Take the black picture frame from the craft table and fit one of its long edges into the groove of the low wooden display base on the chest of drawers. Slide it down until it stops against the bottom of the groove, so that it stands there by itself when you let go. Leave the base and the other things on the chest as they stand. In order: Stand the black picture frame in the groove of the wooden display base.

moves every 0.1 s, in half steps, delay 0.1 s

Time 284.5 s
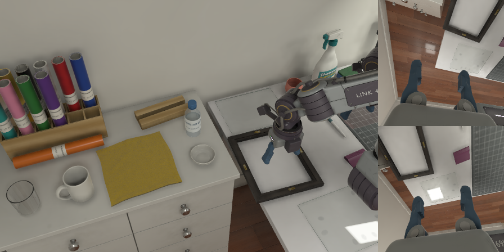C547 R616703449500600500595500532072e673626433 L553699408500600500595500532072e609618393

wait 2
Re501508518
Re501514528
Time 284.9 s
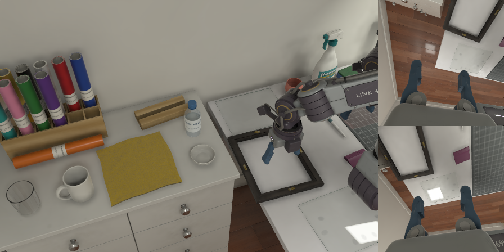C547 R616703449500600500595500532072e673626433 L553699408500600500595500532072e609618393

Re500518536
hold
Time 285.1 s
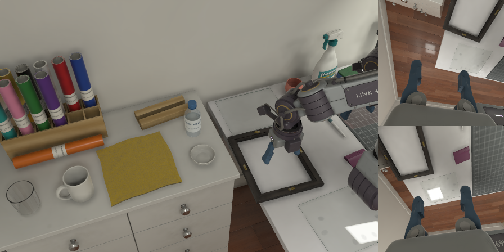C547 R616703449500600500595500532072e674627436 L553699408500600500595500532072e609618393

hold
hold
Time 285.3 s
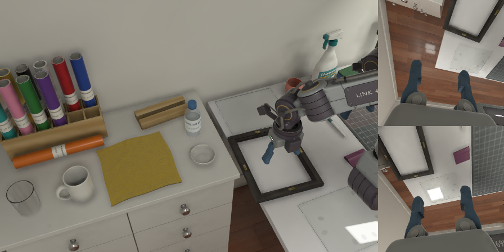C547 R616703449500600500595500532072e674628437 L553699408500600500595500532072e609618393

hold
hold
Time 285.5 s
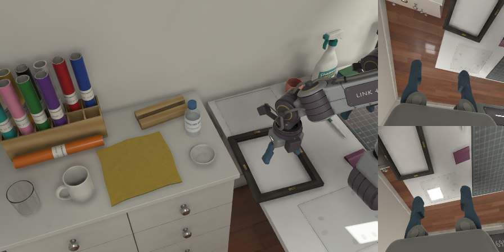C547 R616703449500600500595500532072e674628437 L553699408500600500595500532072e609618393

hold
B500500497
B501501488
B502503474
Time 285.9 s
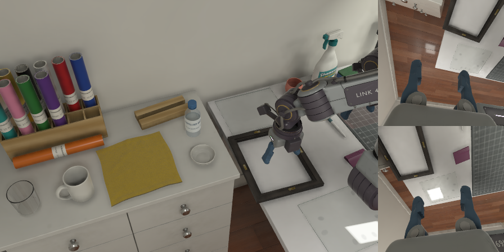C547 R617703450500600500595500530072e674628437 L554699410500600500595500530072e609618393

B503506458
B504507445
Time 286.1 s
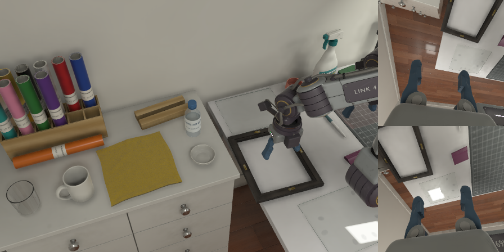C547 R619703452500600500597500526072e676628436 L554699415500600500597500526072e608618396

B505508434
B506508427
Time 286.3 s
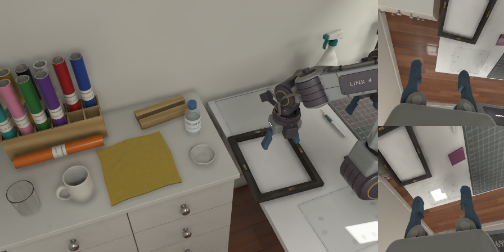C547 R624703455500600500599500517072e679628434 L556699424500600500599500517072e608618400

B506509423
B506509423
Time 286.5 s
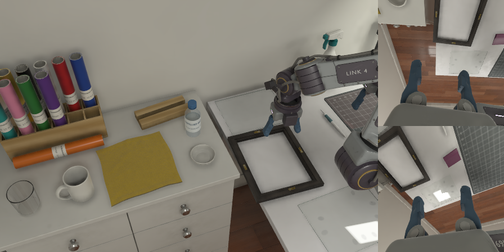C547 R630703458500600500600500506072e683628432 L559699435500600500600500506072e608618406

B506509426
B506508432
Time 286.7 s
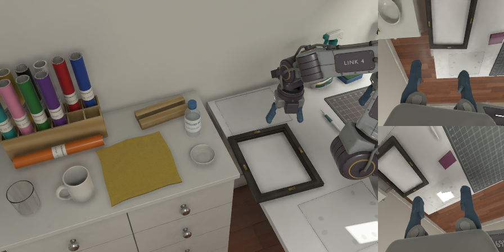C547 R638703462500600500600500493072e686628429 L564699448500600500600500493072e609618411

B505507441
B504506453
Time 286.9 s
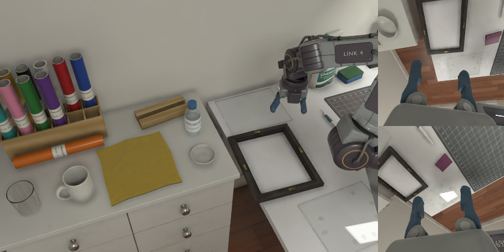C547 R643703463500600500599500485072e688628426 L568699455500600500599500485072e610618415

B502504467
B501502483
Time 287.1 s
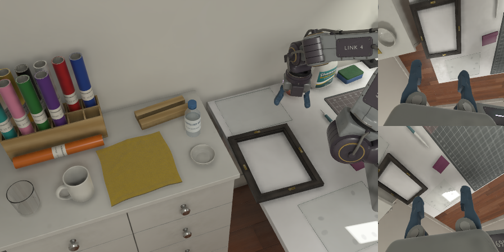C547 R645703464500600500598500481072e689628425 L570699458500600500598500481072e611618418

hold
hold
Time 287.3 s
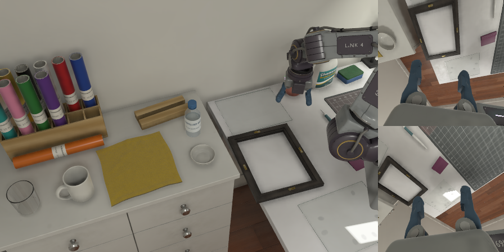C547 R646703463500600500598500480072e690628424 L571699459500600500598500480072e611618418

hold
hold
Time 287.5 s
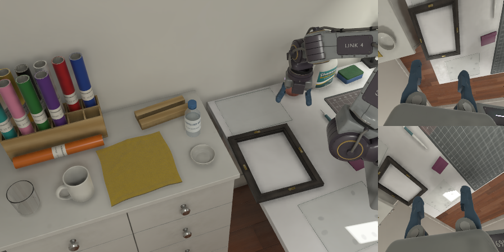C547 R645703463500600500598500481072e690628424 L571699459500600500598500481072e611618418

L502502500500500500471
L510508507500496500500
L523522515500490500500e498502508
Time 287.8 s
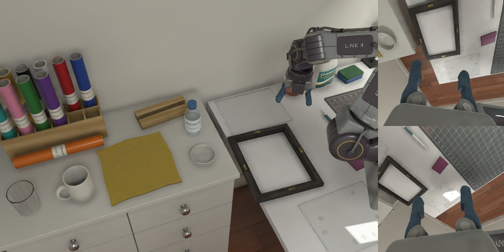C547 R645703463500600500598500481072e690628424 L571700459500600500598500481071e611618418

L543552526500480500500e493502524
L558584537500472500500e491510548
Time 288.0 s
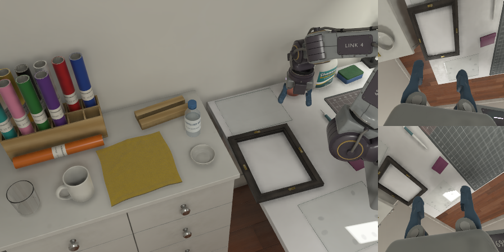C547 R645703463500600500598500481072e690628424 L573702461500600500599500485057e611619419

L566612540500468500500
L566630540502468500500
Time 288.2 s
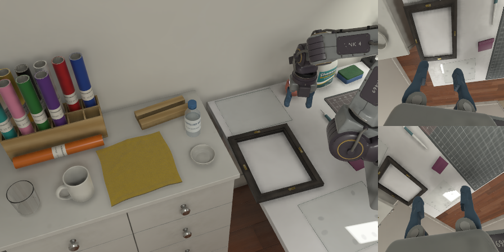C547 R645703463500600500598500481072e690628424 L578710464500600499600500493043e610620424

L560640535502468500500e490542606
L554644531502470498500e482552611
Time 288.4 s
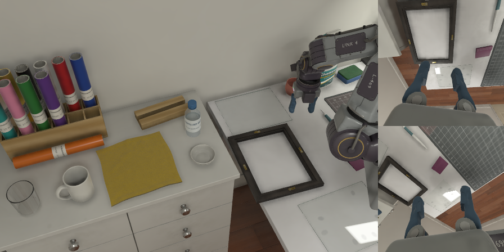C547 R645703463500600500598500481072e690628424 L583720467499600499600501501043e610623432

L547648527502470498500e482566615
L541650522502472498500e490584616
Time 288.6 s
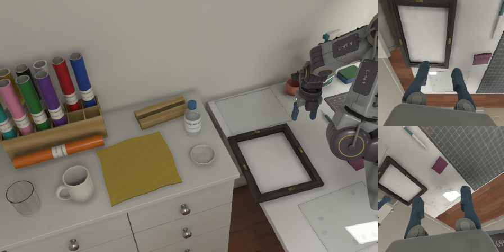C547 R645703463500600500598500481072e690628424 L586731469500600499600500509043e609627441

L533652518502474500500
L527652515502476500500
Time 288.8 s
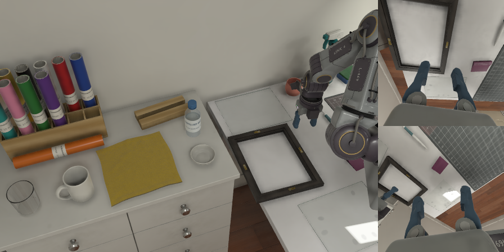C547 R645703463500600500598500481072e690628424 L589743471500600499599500516043e608634450

L519644511504480500500
L514632507504484498500
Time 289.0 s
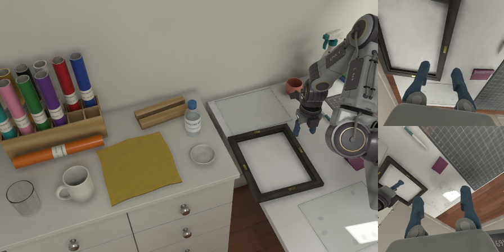C547 R645703464500600500598500481072e690629424 L591756472500600499597501523043e608642457

L508604502504488500500
L504574500502492500500
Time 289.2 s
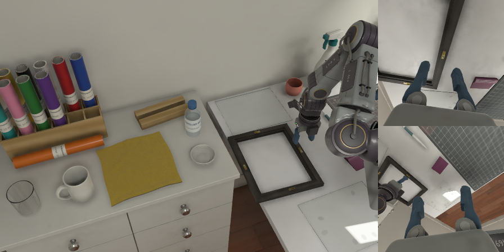C547 R645703463500600500598500481072e690629424 L592763472500600499597500525043e608650462

L502542500
L500522500
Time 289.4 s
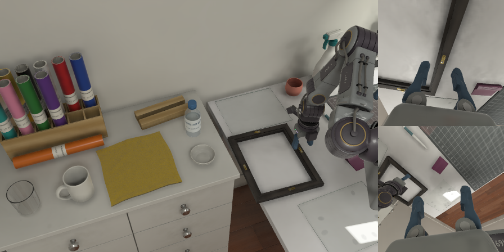C547 R645703463500600500598500481072e690629424 L592767472500600500596500526043e607654464

hold
hold
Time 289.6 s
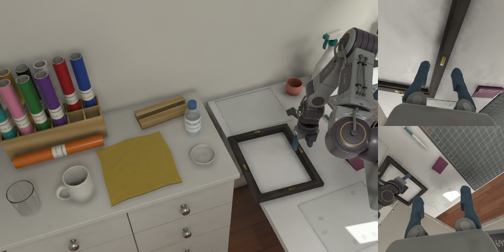C547 R645703463500600500598500481072e690629424 L592768472500600500596500527043e607655465

hold
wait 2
L502506500
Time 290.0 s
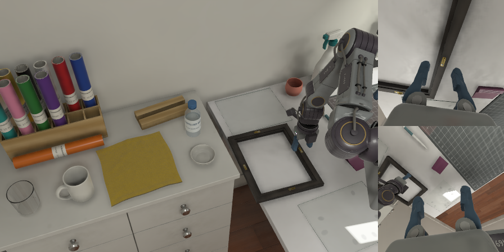C547 R645703463500600500598500481072e690629424 L592769472500600500596500527043e607655465

L504516500
L504528498
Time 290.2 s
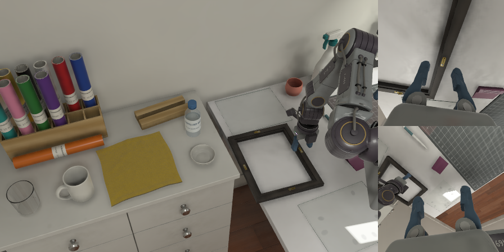C547 R645703463500600500598500481072e690629424 L592769472500600500596500527043e607656465

L504538498
L504542498502500498500
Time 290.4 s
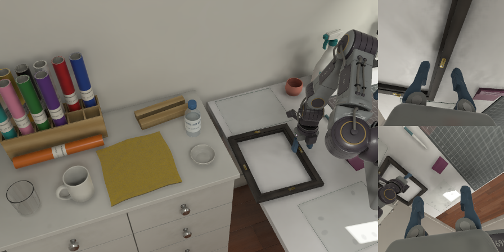C547 R645703463500600500598500481072e690629424 L592773472500600500596500527043e608658466

L502542498
L500534498
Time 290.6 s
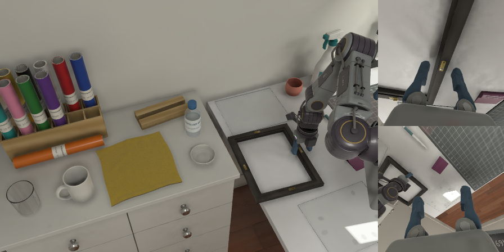C547 R645703463500600500598500481072e690629424 L593775472500600500596500527043e607661467

L500524500500500500500
hold
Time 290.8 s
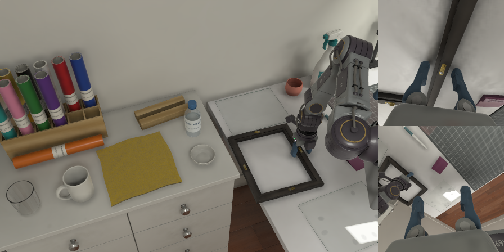C547 R645703463500600500598500481072e690629424 L593777472500600500596499527043e607663468

hold
hold
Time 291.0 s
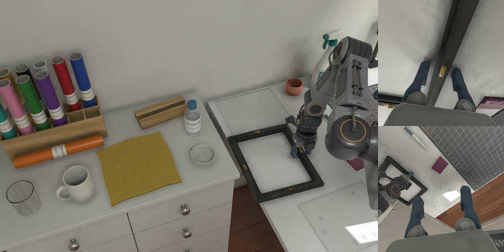C547 R645703464500600500598500481072e690629424 L593778472500600500596500527043e607664468

L500502500500500500460
L500502500500500500460
L500502500500500500460
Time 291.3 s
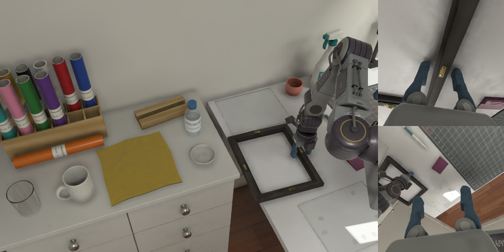C547 R645703463500600500598500481072e690629424 L592778472500600500596500527042e607664468

L500502500500500500460
L504502500500500500490
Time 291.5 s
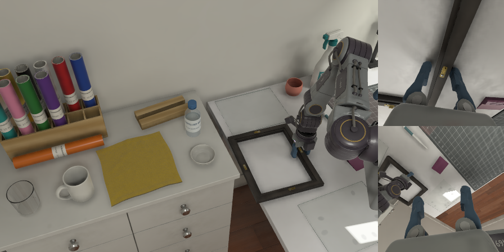C547 R645703463500600500598500481072e690629424 L592778472500600500596500527029e607664468

L502502500500500500471
hold
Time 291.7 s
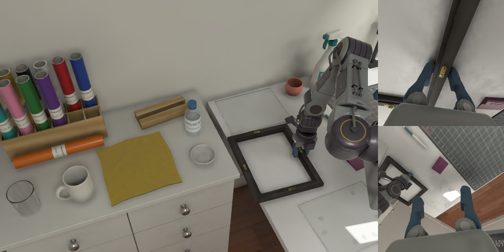C547 R645703464500600500598500481072e690629424 L592778472500600500596500527026e607664468

hold
hold
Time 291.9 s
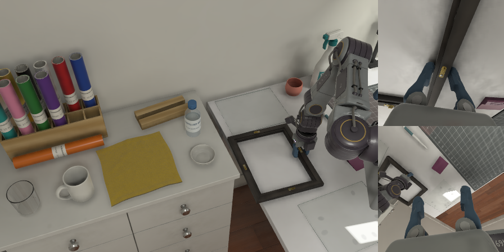C547 R645703464500600500598500481072e690629424 L592778472500600500596500527026e607664468

hold
hold
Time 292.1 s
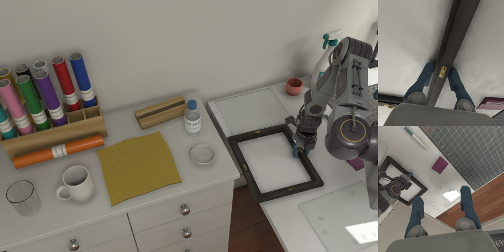C547 R645703464500600500598500481072e690629424 L592778472500600500596500527026e607664468

hold
L502500500
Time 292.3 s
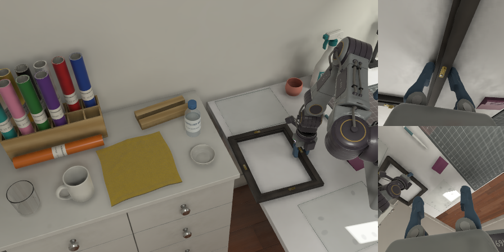C547 R645703464500600500598500481072e690629424 L592778472500600500596500527025e607664468

L502492500
L502482500
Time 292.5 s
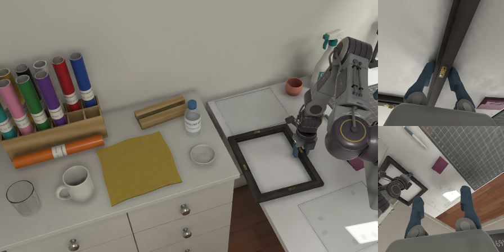C547 R645703463500600500598500481072e690629424 L593778472500600500596500527025e607664468

L502460500
L500438500500500500500
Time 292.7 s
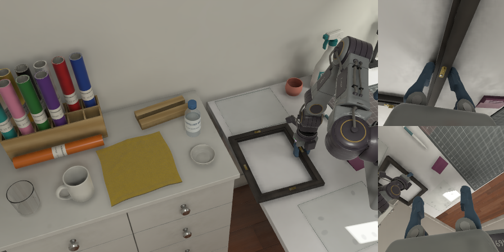C547 R646703463500600500598500481072e690629424 L593776472501600500596499527025e607662467

L502414502
L504398502
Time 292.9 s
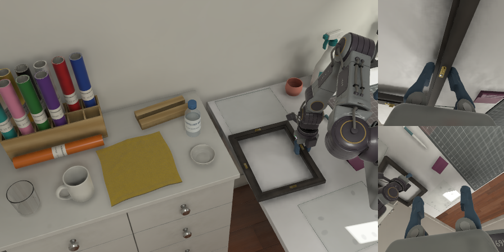C547 R645703463500600500598500481072e690629424 L593770472501600501596499527025e607657465

L504390502e517404447
L506392502e517408441
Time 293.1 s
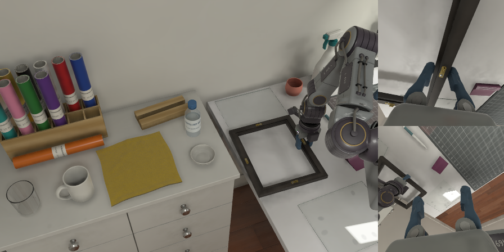C547 R645703463500600500598500481072e690628424 L594760472501600501596499527025e608649462

L504410502
L502432500
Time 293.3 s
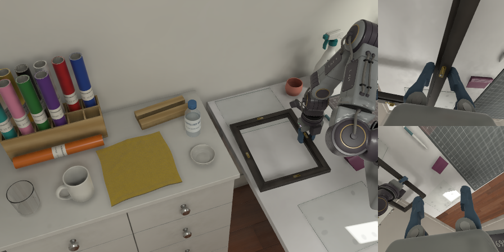C547 R646703463500600500598500481072e690628424 L594754472501600501596499527025e609643457

L502460500
hold
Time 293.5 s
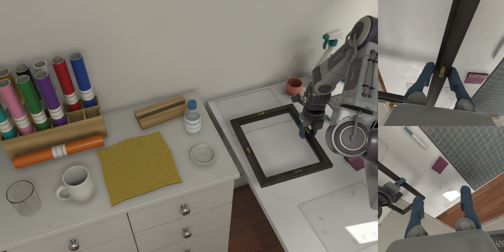C547 R645703463500600500598500481072e690628424 L594750472501600500596499527025e609639455

L500492500
hold
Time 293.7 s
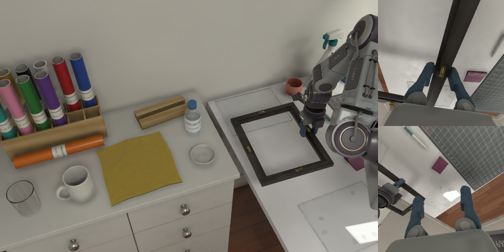C547 R645703463500600500598500481072e690628424 L594750472501600500596499527025e609639454

hold
hold
L494490508500496500500
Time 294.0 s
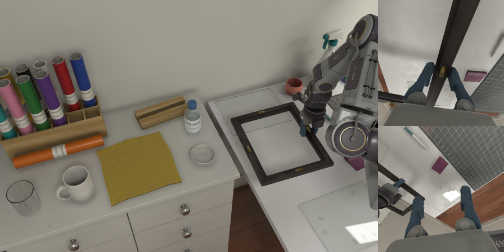C547 R645703463500600500598500481072e690628424 L594750472501600500596499527025e609639454

L487478515502490494500
L472456531505482486500
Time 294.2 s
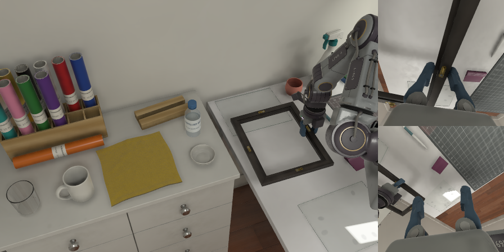C547 R646703463500600500598500481072e690628424 L594749473502600501596498528025e608638454

L457436546509474476500
L449422557514468469500
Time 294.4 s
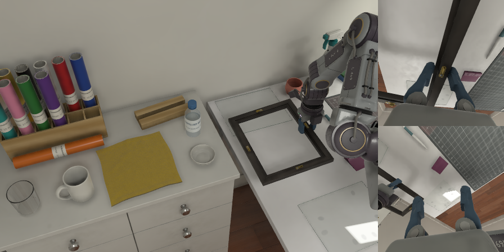C547 R646703463500600500598500481072e690628424 L591745476507600503594492534025e603635453

L443414561516464467500
L441412563518464465500
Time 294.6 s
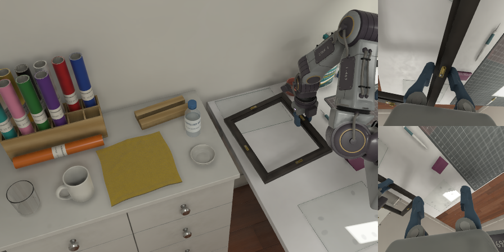C547 R645703463500600500598500481072e690628424 L587738480516598508589482542025e595631451

L439412563520464465500
L439412563524466465500
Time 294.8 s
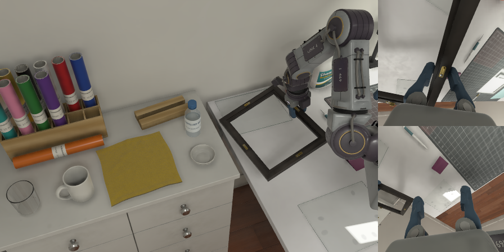C547 R646703463500600500598500481072e690628424 L583732485524596514583472549025e586628447

L437412563526466465500
L437414563528466465500
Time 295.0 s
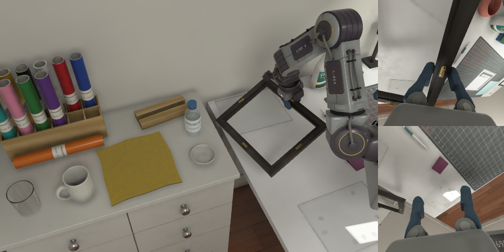C547 R645703463500600500598500481072e690628424 L578725490531592523575461554025e579627443

L435416561528468467500
L431418560530468468500e428506462
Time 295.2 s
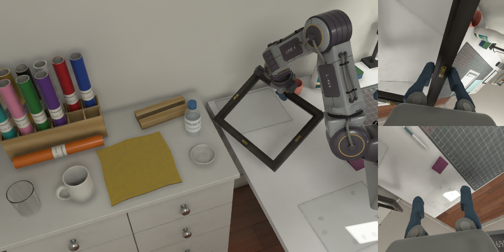C547 R645703463500600500598500481072e690628424 L573719495537587533565451557025e571626439

L429420558532468470500e443512475
L425424556534468470500e455516488
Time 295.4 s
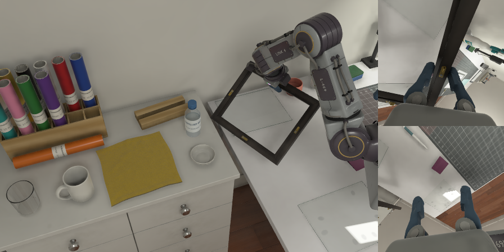C547 R645703463500600500598500481072e690628424 L568712499541581542556441558025e566627437

L421428552536468472500e458520494
L415434548537468474500e458524500
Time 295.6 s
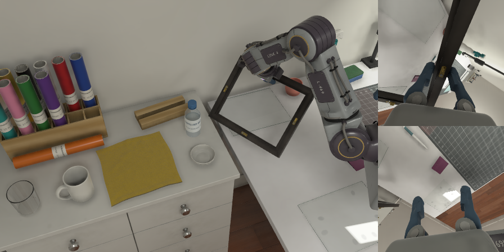C547 R646703463500600500598500481072e690628424 L562707503544573553546432557025e563628436

L409438545537468476500e458528504
L404444541537466478500e458532506
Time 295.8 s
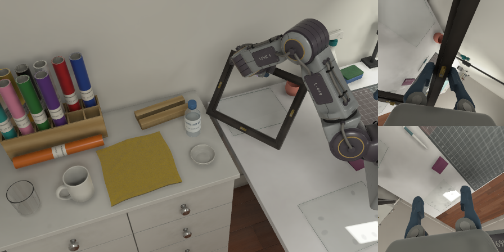C547 R646703463500600500598500481072e690628424 L554701508543562566534421552025e560630436

L400450539537466480500e456536508
L392456532537464482500e450538497
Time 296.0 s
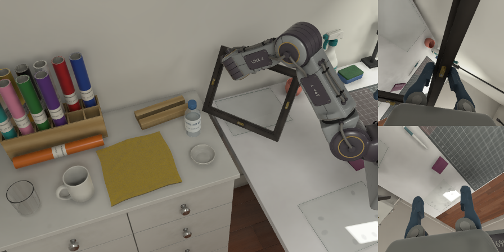C547 R645703463500600500598500481072e690628424 L549698510541555573527417548025e556633437

L386462528537462484500e445540489
L377468523537460486500e446544491
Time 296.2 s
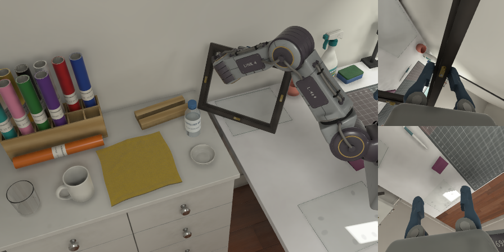C547 R646703463500600500598500481072e690628424 L538694513535543583517410540025e552636436

L369474517537458490500e448546493
L363480513534456492500e456548502
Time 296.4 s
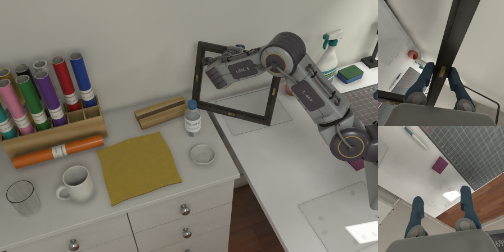C547 R646703463500600500598500481072e690628424 L528692514527534590510406532025e548639435

L357484508532454494500e456550496
L352490504530452496500e460552498
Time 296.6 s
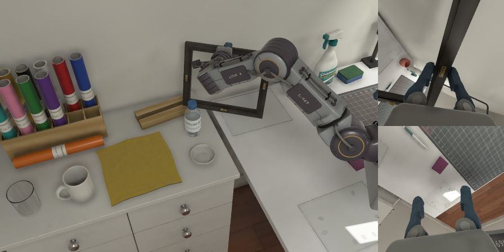C547 R646703463500600500598500481072e690628424 L520691515520528594506404527025e545643435

L348494498528450498500e462552496
L342498494524448499500e462552494
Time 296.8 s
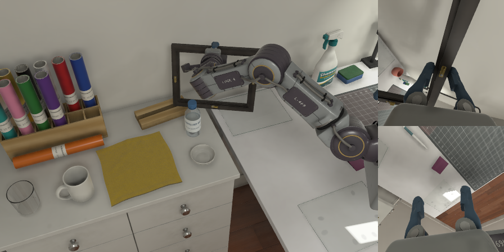C547 R646703463500600500598500481072e690628424 L506691515505518598501402518025e542647435

L340500489522446501500
L338502487520446503500
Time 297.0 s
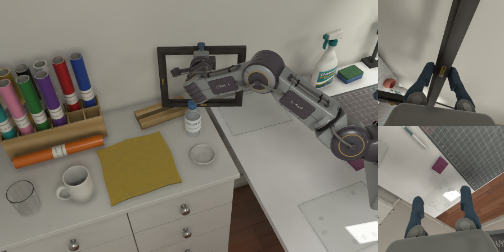C547 R646703463500600500598500481072e690628424 L497691515495514599499401514025e539651434

L339504485518446505500
L347508484514448505500
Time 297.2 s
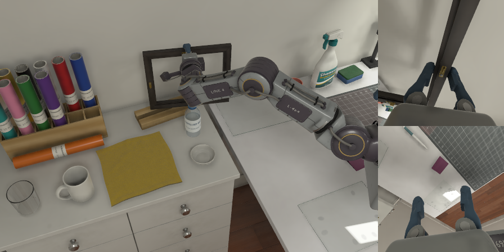C547 R646703463500600500598500481072e690628424 L485691514482509598499400509025e536656433

L361508483510452503500
L391508484506460502500
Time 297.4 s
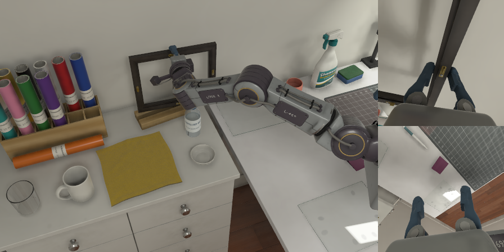C547 R646703463500600500598500481072e690628424 L474692513470506595499400506025e533661432

L421506488504470500500
L452504491
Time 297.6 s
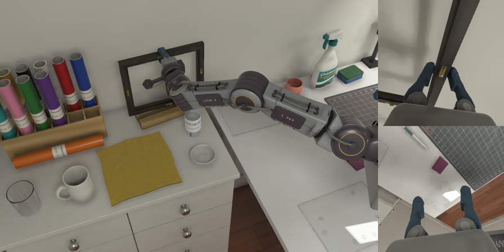C547 R645703463500600500598500481072e690628424 L467692512461505592499400504025e532664431

hold
hold
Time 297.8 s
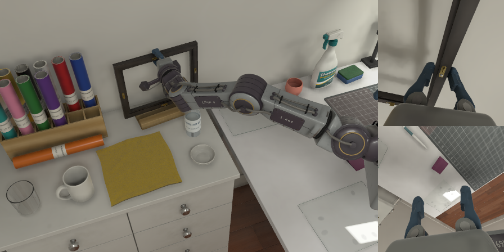C547 R646703463500600500598500481072e690628424 L465693511458504591498400504025e532666431

hold
hold
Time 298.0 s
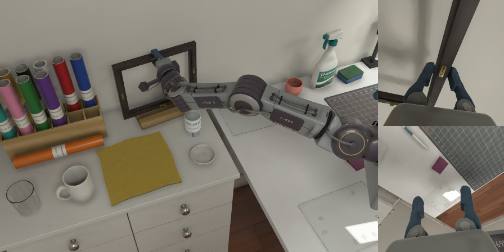C547 R646703463500600500598500481072e690628424 L464693511458504591498400504025e532666431

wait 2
L500502498
L500508496500498498500
L500512494
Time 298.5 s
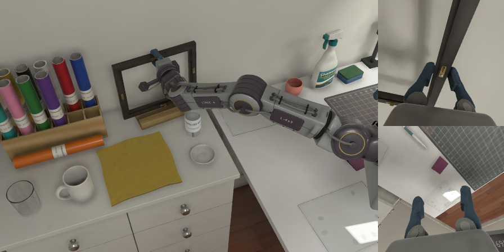C547 R646703463500600500598500481072e690628424 L464693511458504591498400504025e532666431

L500516496
hold
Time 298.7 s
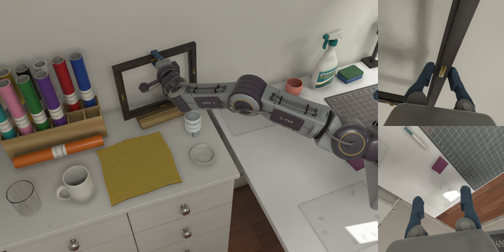C547 R646703463500600500598500481072e690628424 L464694510457505590497400504025e532666431

hold
hold
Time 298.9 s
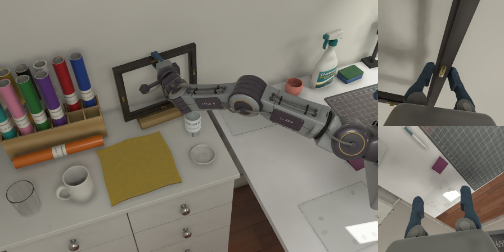C547 R646703463500600500598500481072e690628424 L464695510457505590497400504025e532666431

hold
L500502500
L500504498
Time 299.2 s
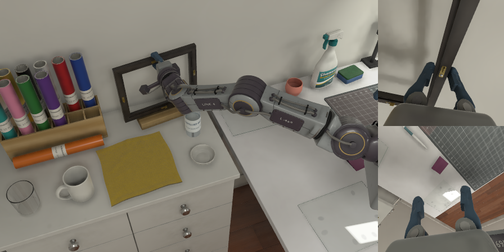C547 R646703463500600500598500481072e690628424 L464695510457505590497400504025e532666431

L500508498500502500500
L500510500
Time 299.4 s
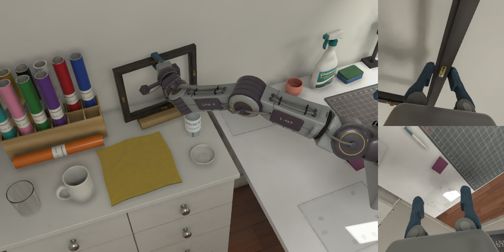C547 R646703463500600500598500481072e690628424 L464696510457505590497400504025e532666431

L498510502
L498508504
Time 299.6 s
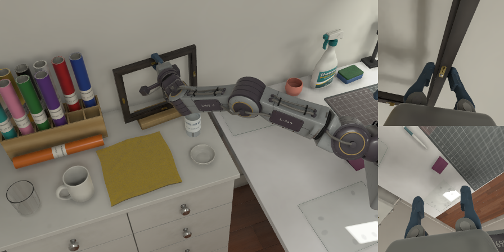C547 R646703463500600500598500481072e690628424 L464697510458505590497400504025e531668431

L498508504
L498506504
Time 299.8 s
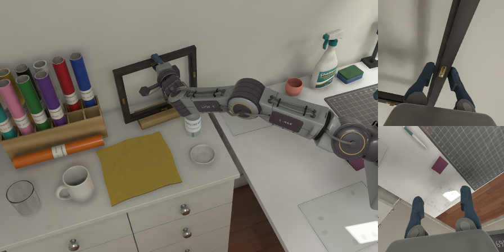C547 R646703463500600500598500481072e690628424 L464697511458505590497400504025e531668431

L498512504
L498516504
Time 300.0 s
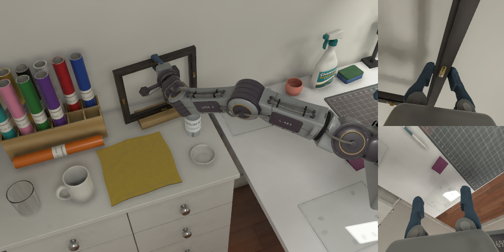C547 R646703463500600500598500481072e690628424 L464698511458505590497400504025e531669431

L498518502
L500518502
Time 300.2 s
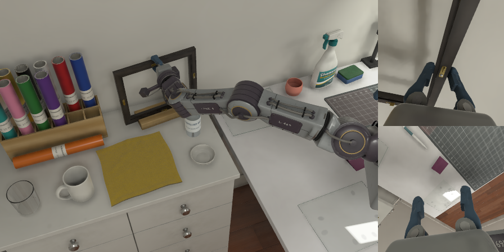C547 R646703463500600500598500481072e690628424 L464699511458505591497400505025e531671431

L500518500
L500516500
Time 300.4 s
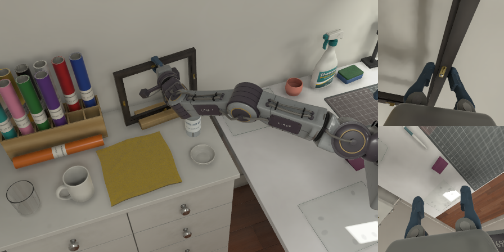C547 R646703463500600500598500481072e690628424 L464701511458505591497400504025e531672431

hold
hold
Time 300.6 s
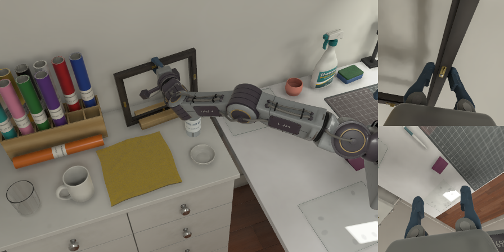C547 R645703464500600500598500481072e690628424 L464701512458505591497400504025e531673431

hold
L500508496
hold
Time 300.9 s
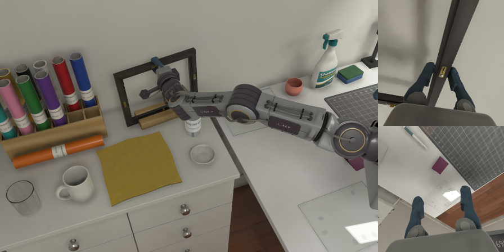C547 R645703464500600500598500481072e690628424 L464701512458504591497400503025e530673431

hold
L500510496498500500523
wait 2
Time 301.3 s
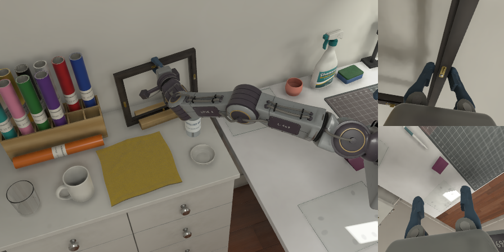C547 R645703464500600500598500481072e690628424 L464702511458505591497400504030e530673431

hold
hold
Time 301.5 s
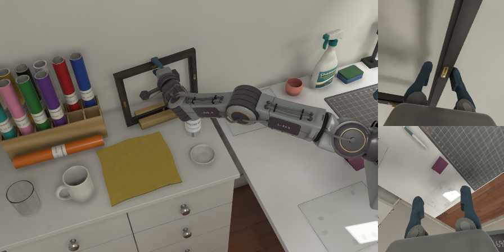C547 R645703463500600500598500481072e690628424 L464702511458505591497400504045e530674431

hold
hold
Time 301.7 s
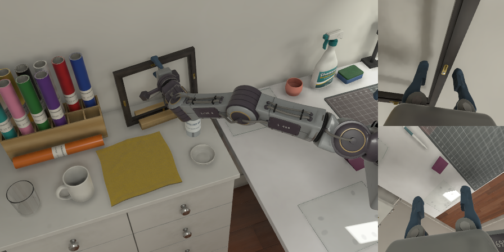C547 R645703463500600500598500481072e690628424 L464702511458505591497400504048e530674431

hold
L504498494
L511496481
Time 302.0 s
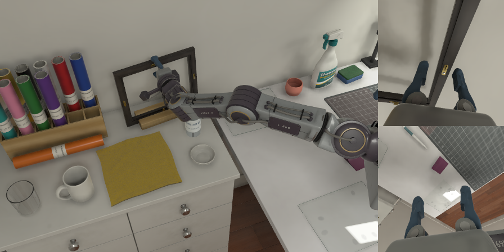C547 R645703464500600500598500481072e690628424 L464702511458505591497400504048e530673431

L522492459
L534488430e518418501
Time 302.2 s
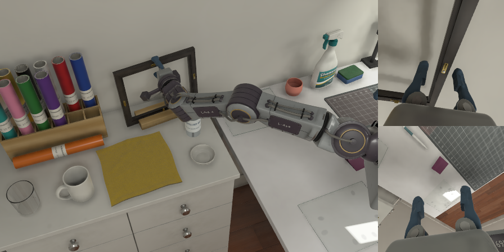C547 R645703464500600500598500481072e690628424 L466702508458505591497400504048e531670430

L541482406e526410505
L544480394e529420512
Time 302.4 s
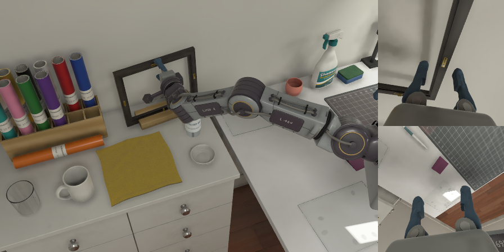C547 R645703464500600500598500481072e690628424 L469701503458505591497400505048e532663431

L537480402500498500500e527440513
L530484422e521464515
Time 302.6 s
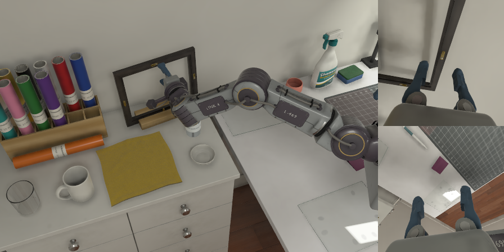C547 R645703463500600500598500481072e690628424 L472700495458506591497400505048e535657432

L519490449e513482513
L511494473
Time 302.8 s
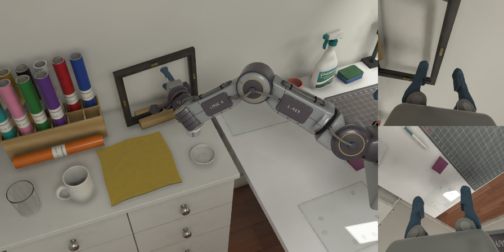C547 R645703463500600500598500481072e690628424 L474699489457506590497400505048e536655433

hold
L502498496
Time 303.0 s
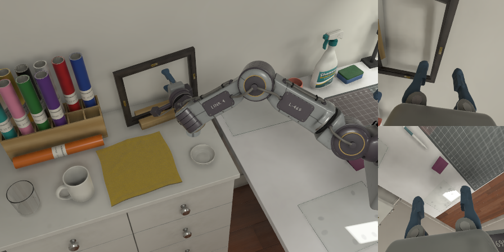C547 R645703463500600500598500481072e690628424 L474699489457506590497400505048e536655433

hold
hold
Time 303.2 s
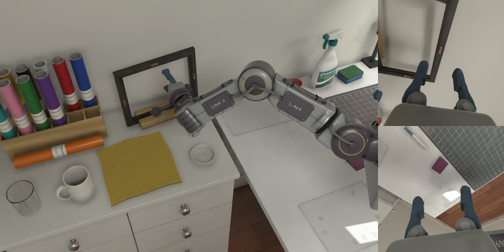C547 R645703463500600500598500481072e690628424 L475699489458506590497400505048e536655433

hold
hold
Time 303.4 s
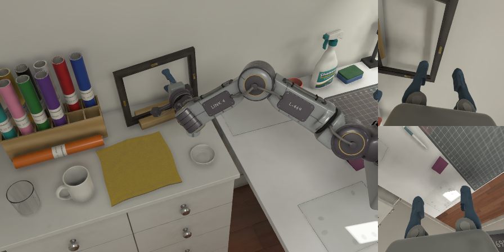C547 R645703463500600500598500481072e690628424 L475698489458505590497400505048e536655433

hold
hold
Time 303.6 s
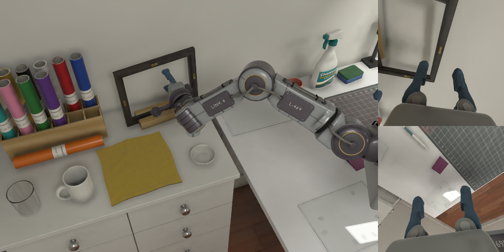C547 R645703463500600500598500481072e690628424 L474698489458505590497400505048e536655433

hold
hold
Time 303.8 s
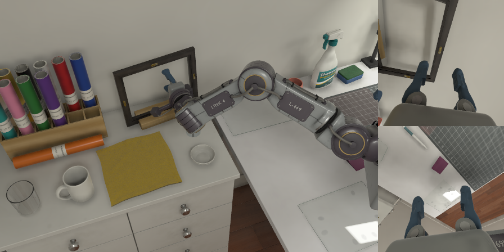C547 R645703463500600500598500481072e690628424 L474698489458505590497400505048e536655433

hold
hold
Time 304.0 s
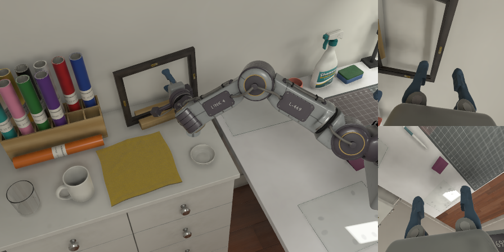C547 R645703463500600500598500481072e690628424 L474699489458505590497400505048e536655433

hold
hold
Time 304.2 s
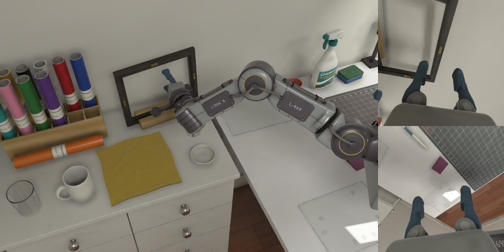C547 R645703463500600500598500481072e690628424 L474698489458505590497400505048e536655433

hold
hold
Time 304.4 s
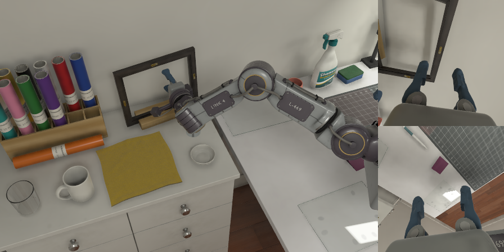C547 R645703463500600500598500481072e690628424 L474698489458505590497400505048e536655433

hold
hold
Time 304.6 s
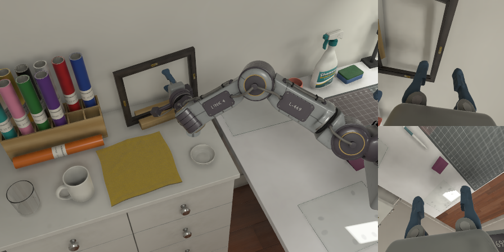C547 R645703463500600500598500481072e690628424 L474698489458505590497400505048e536655433

done
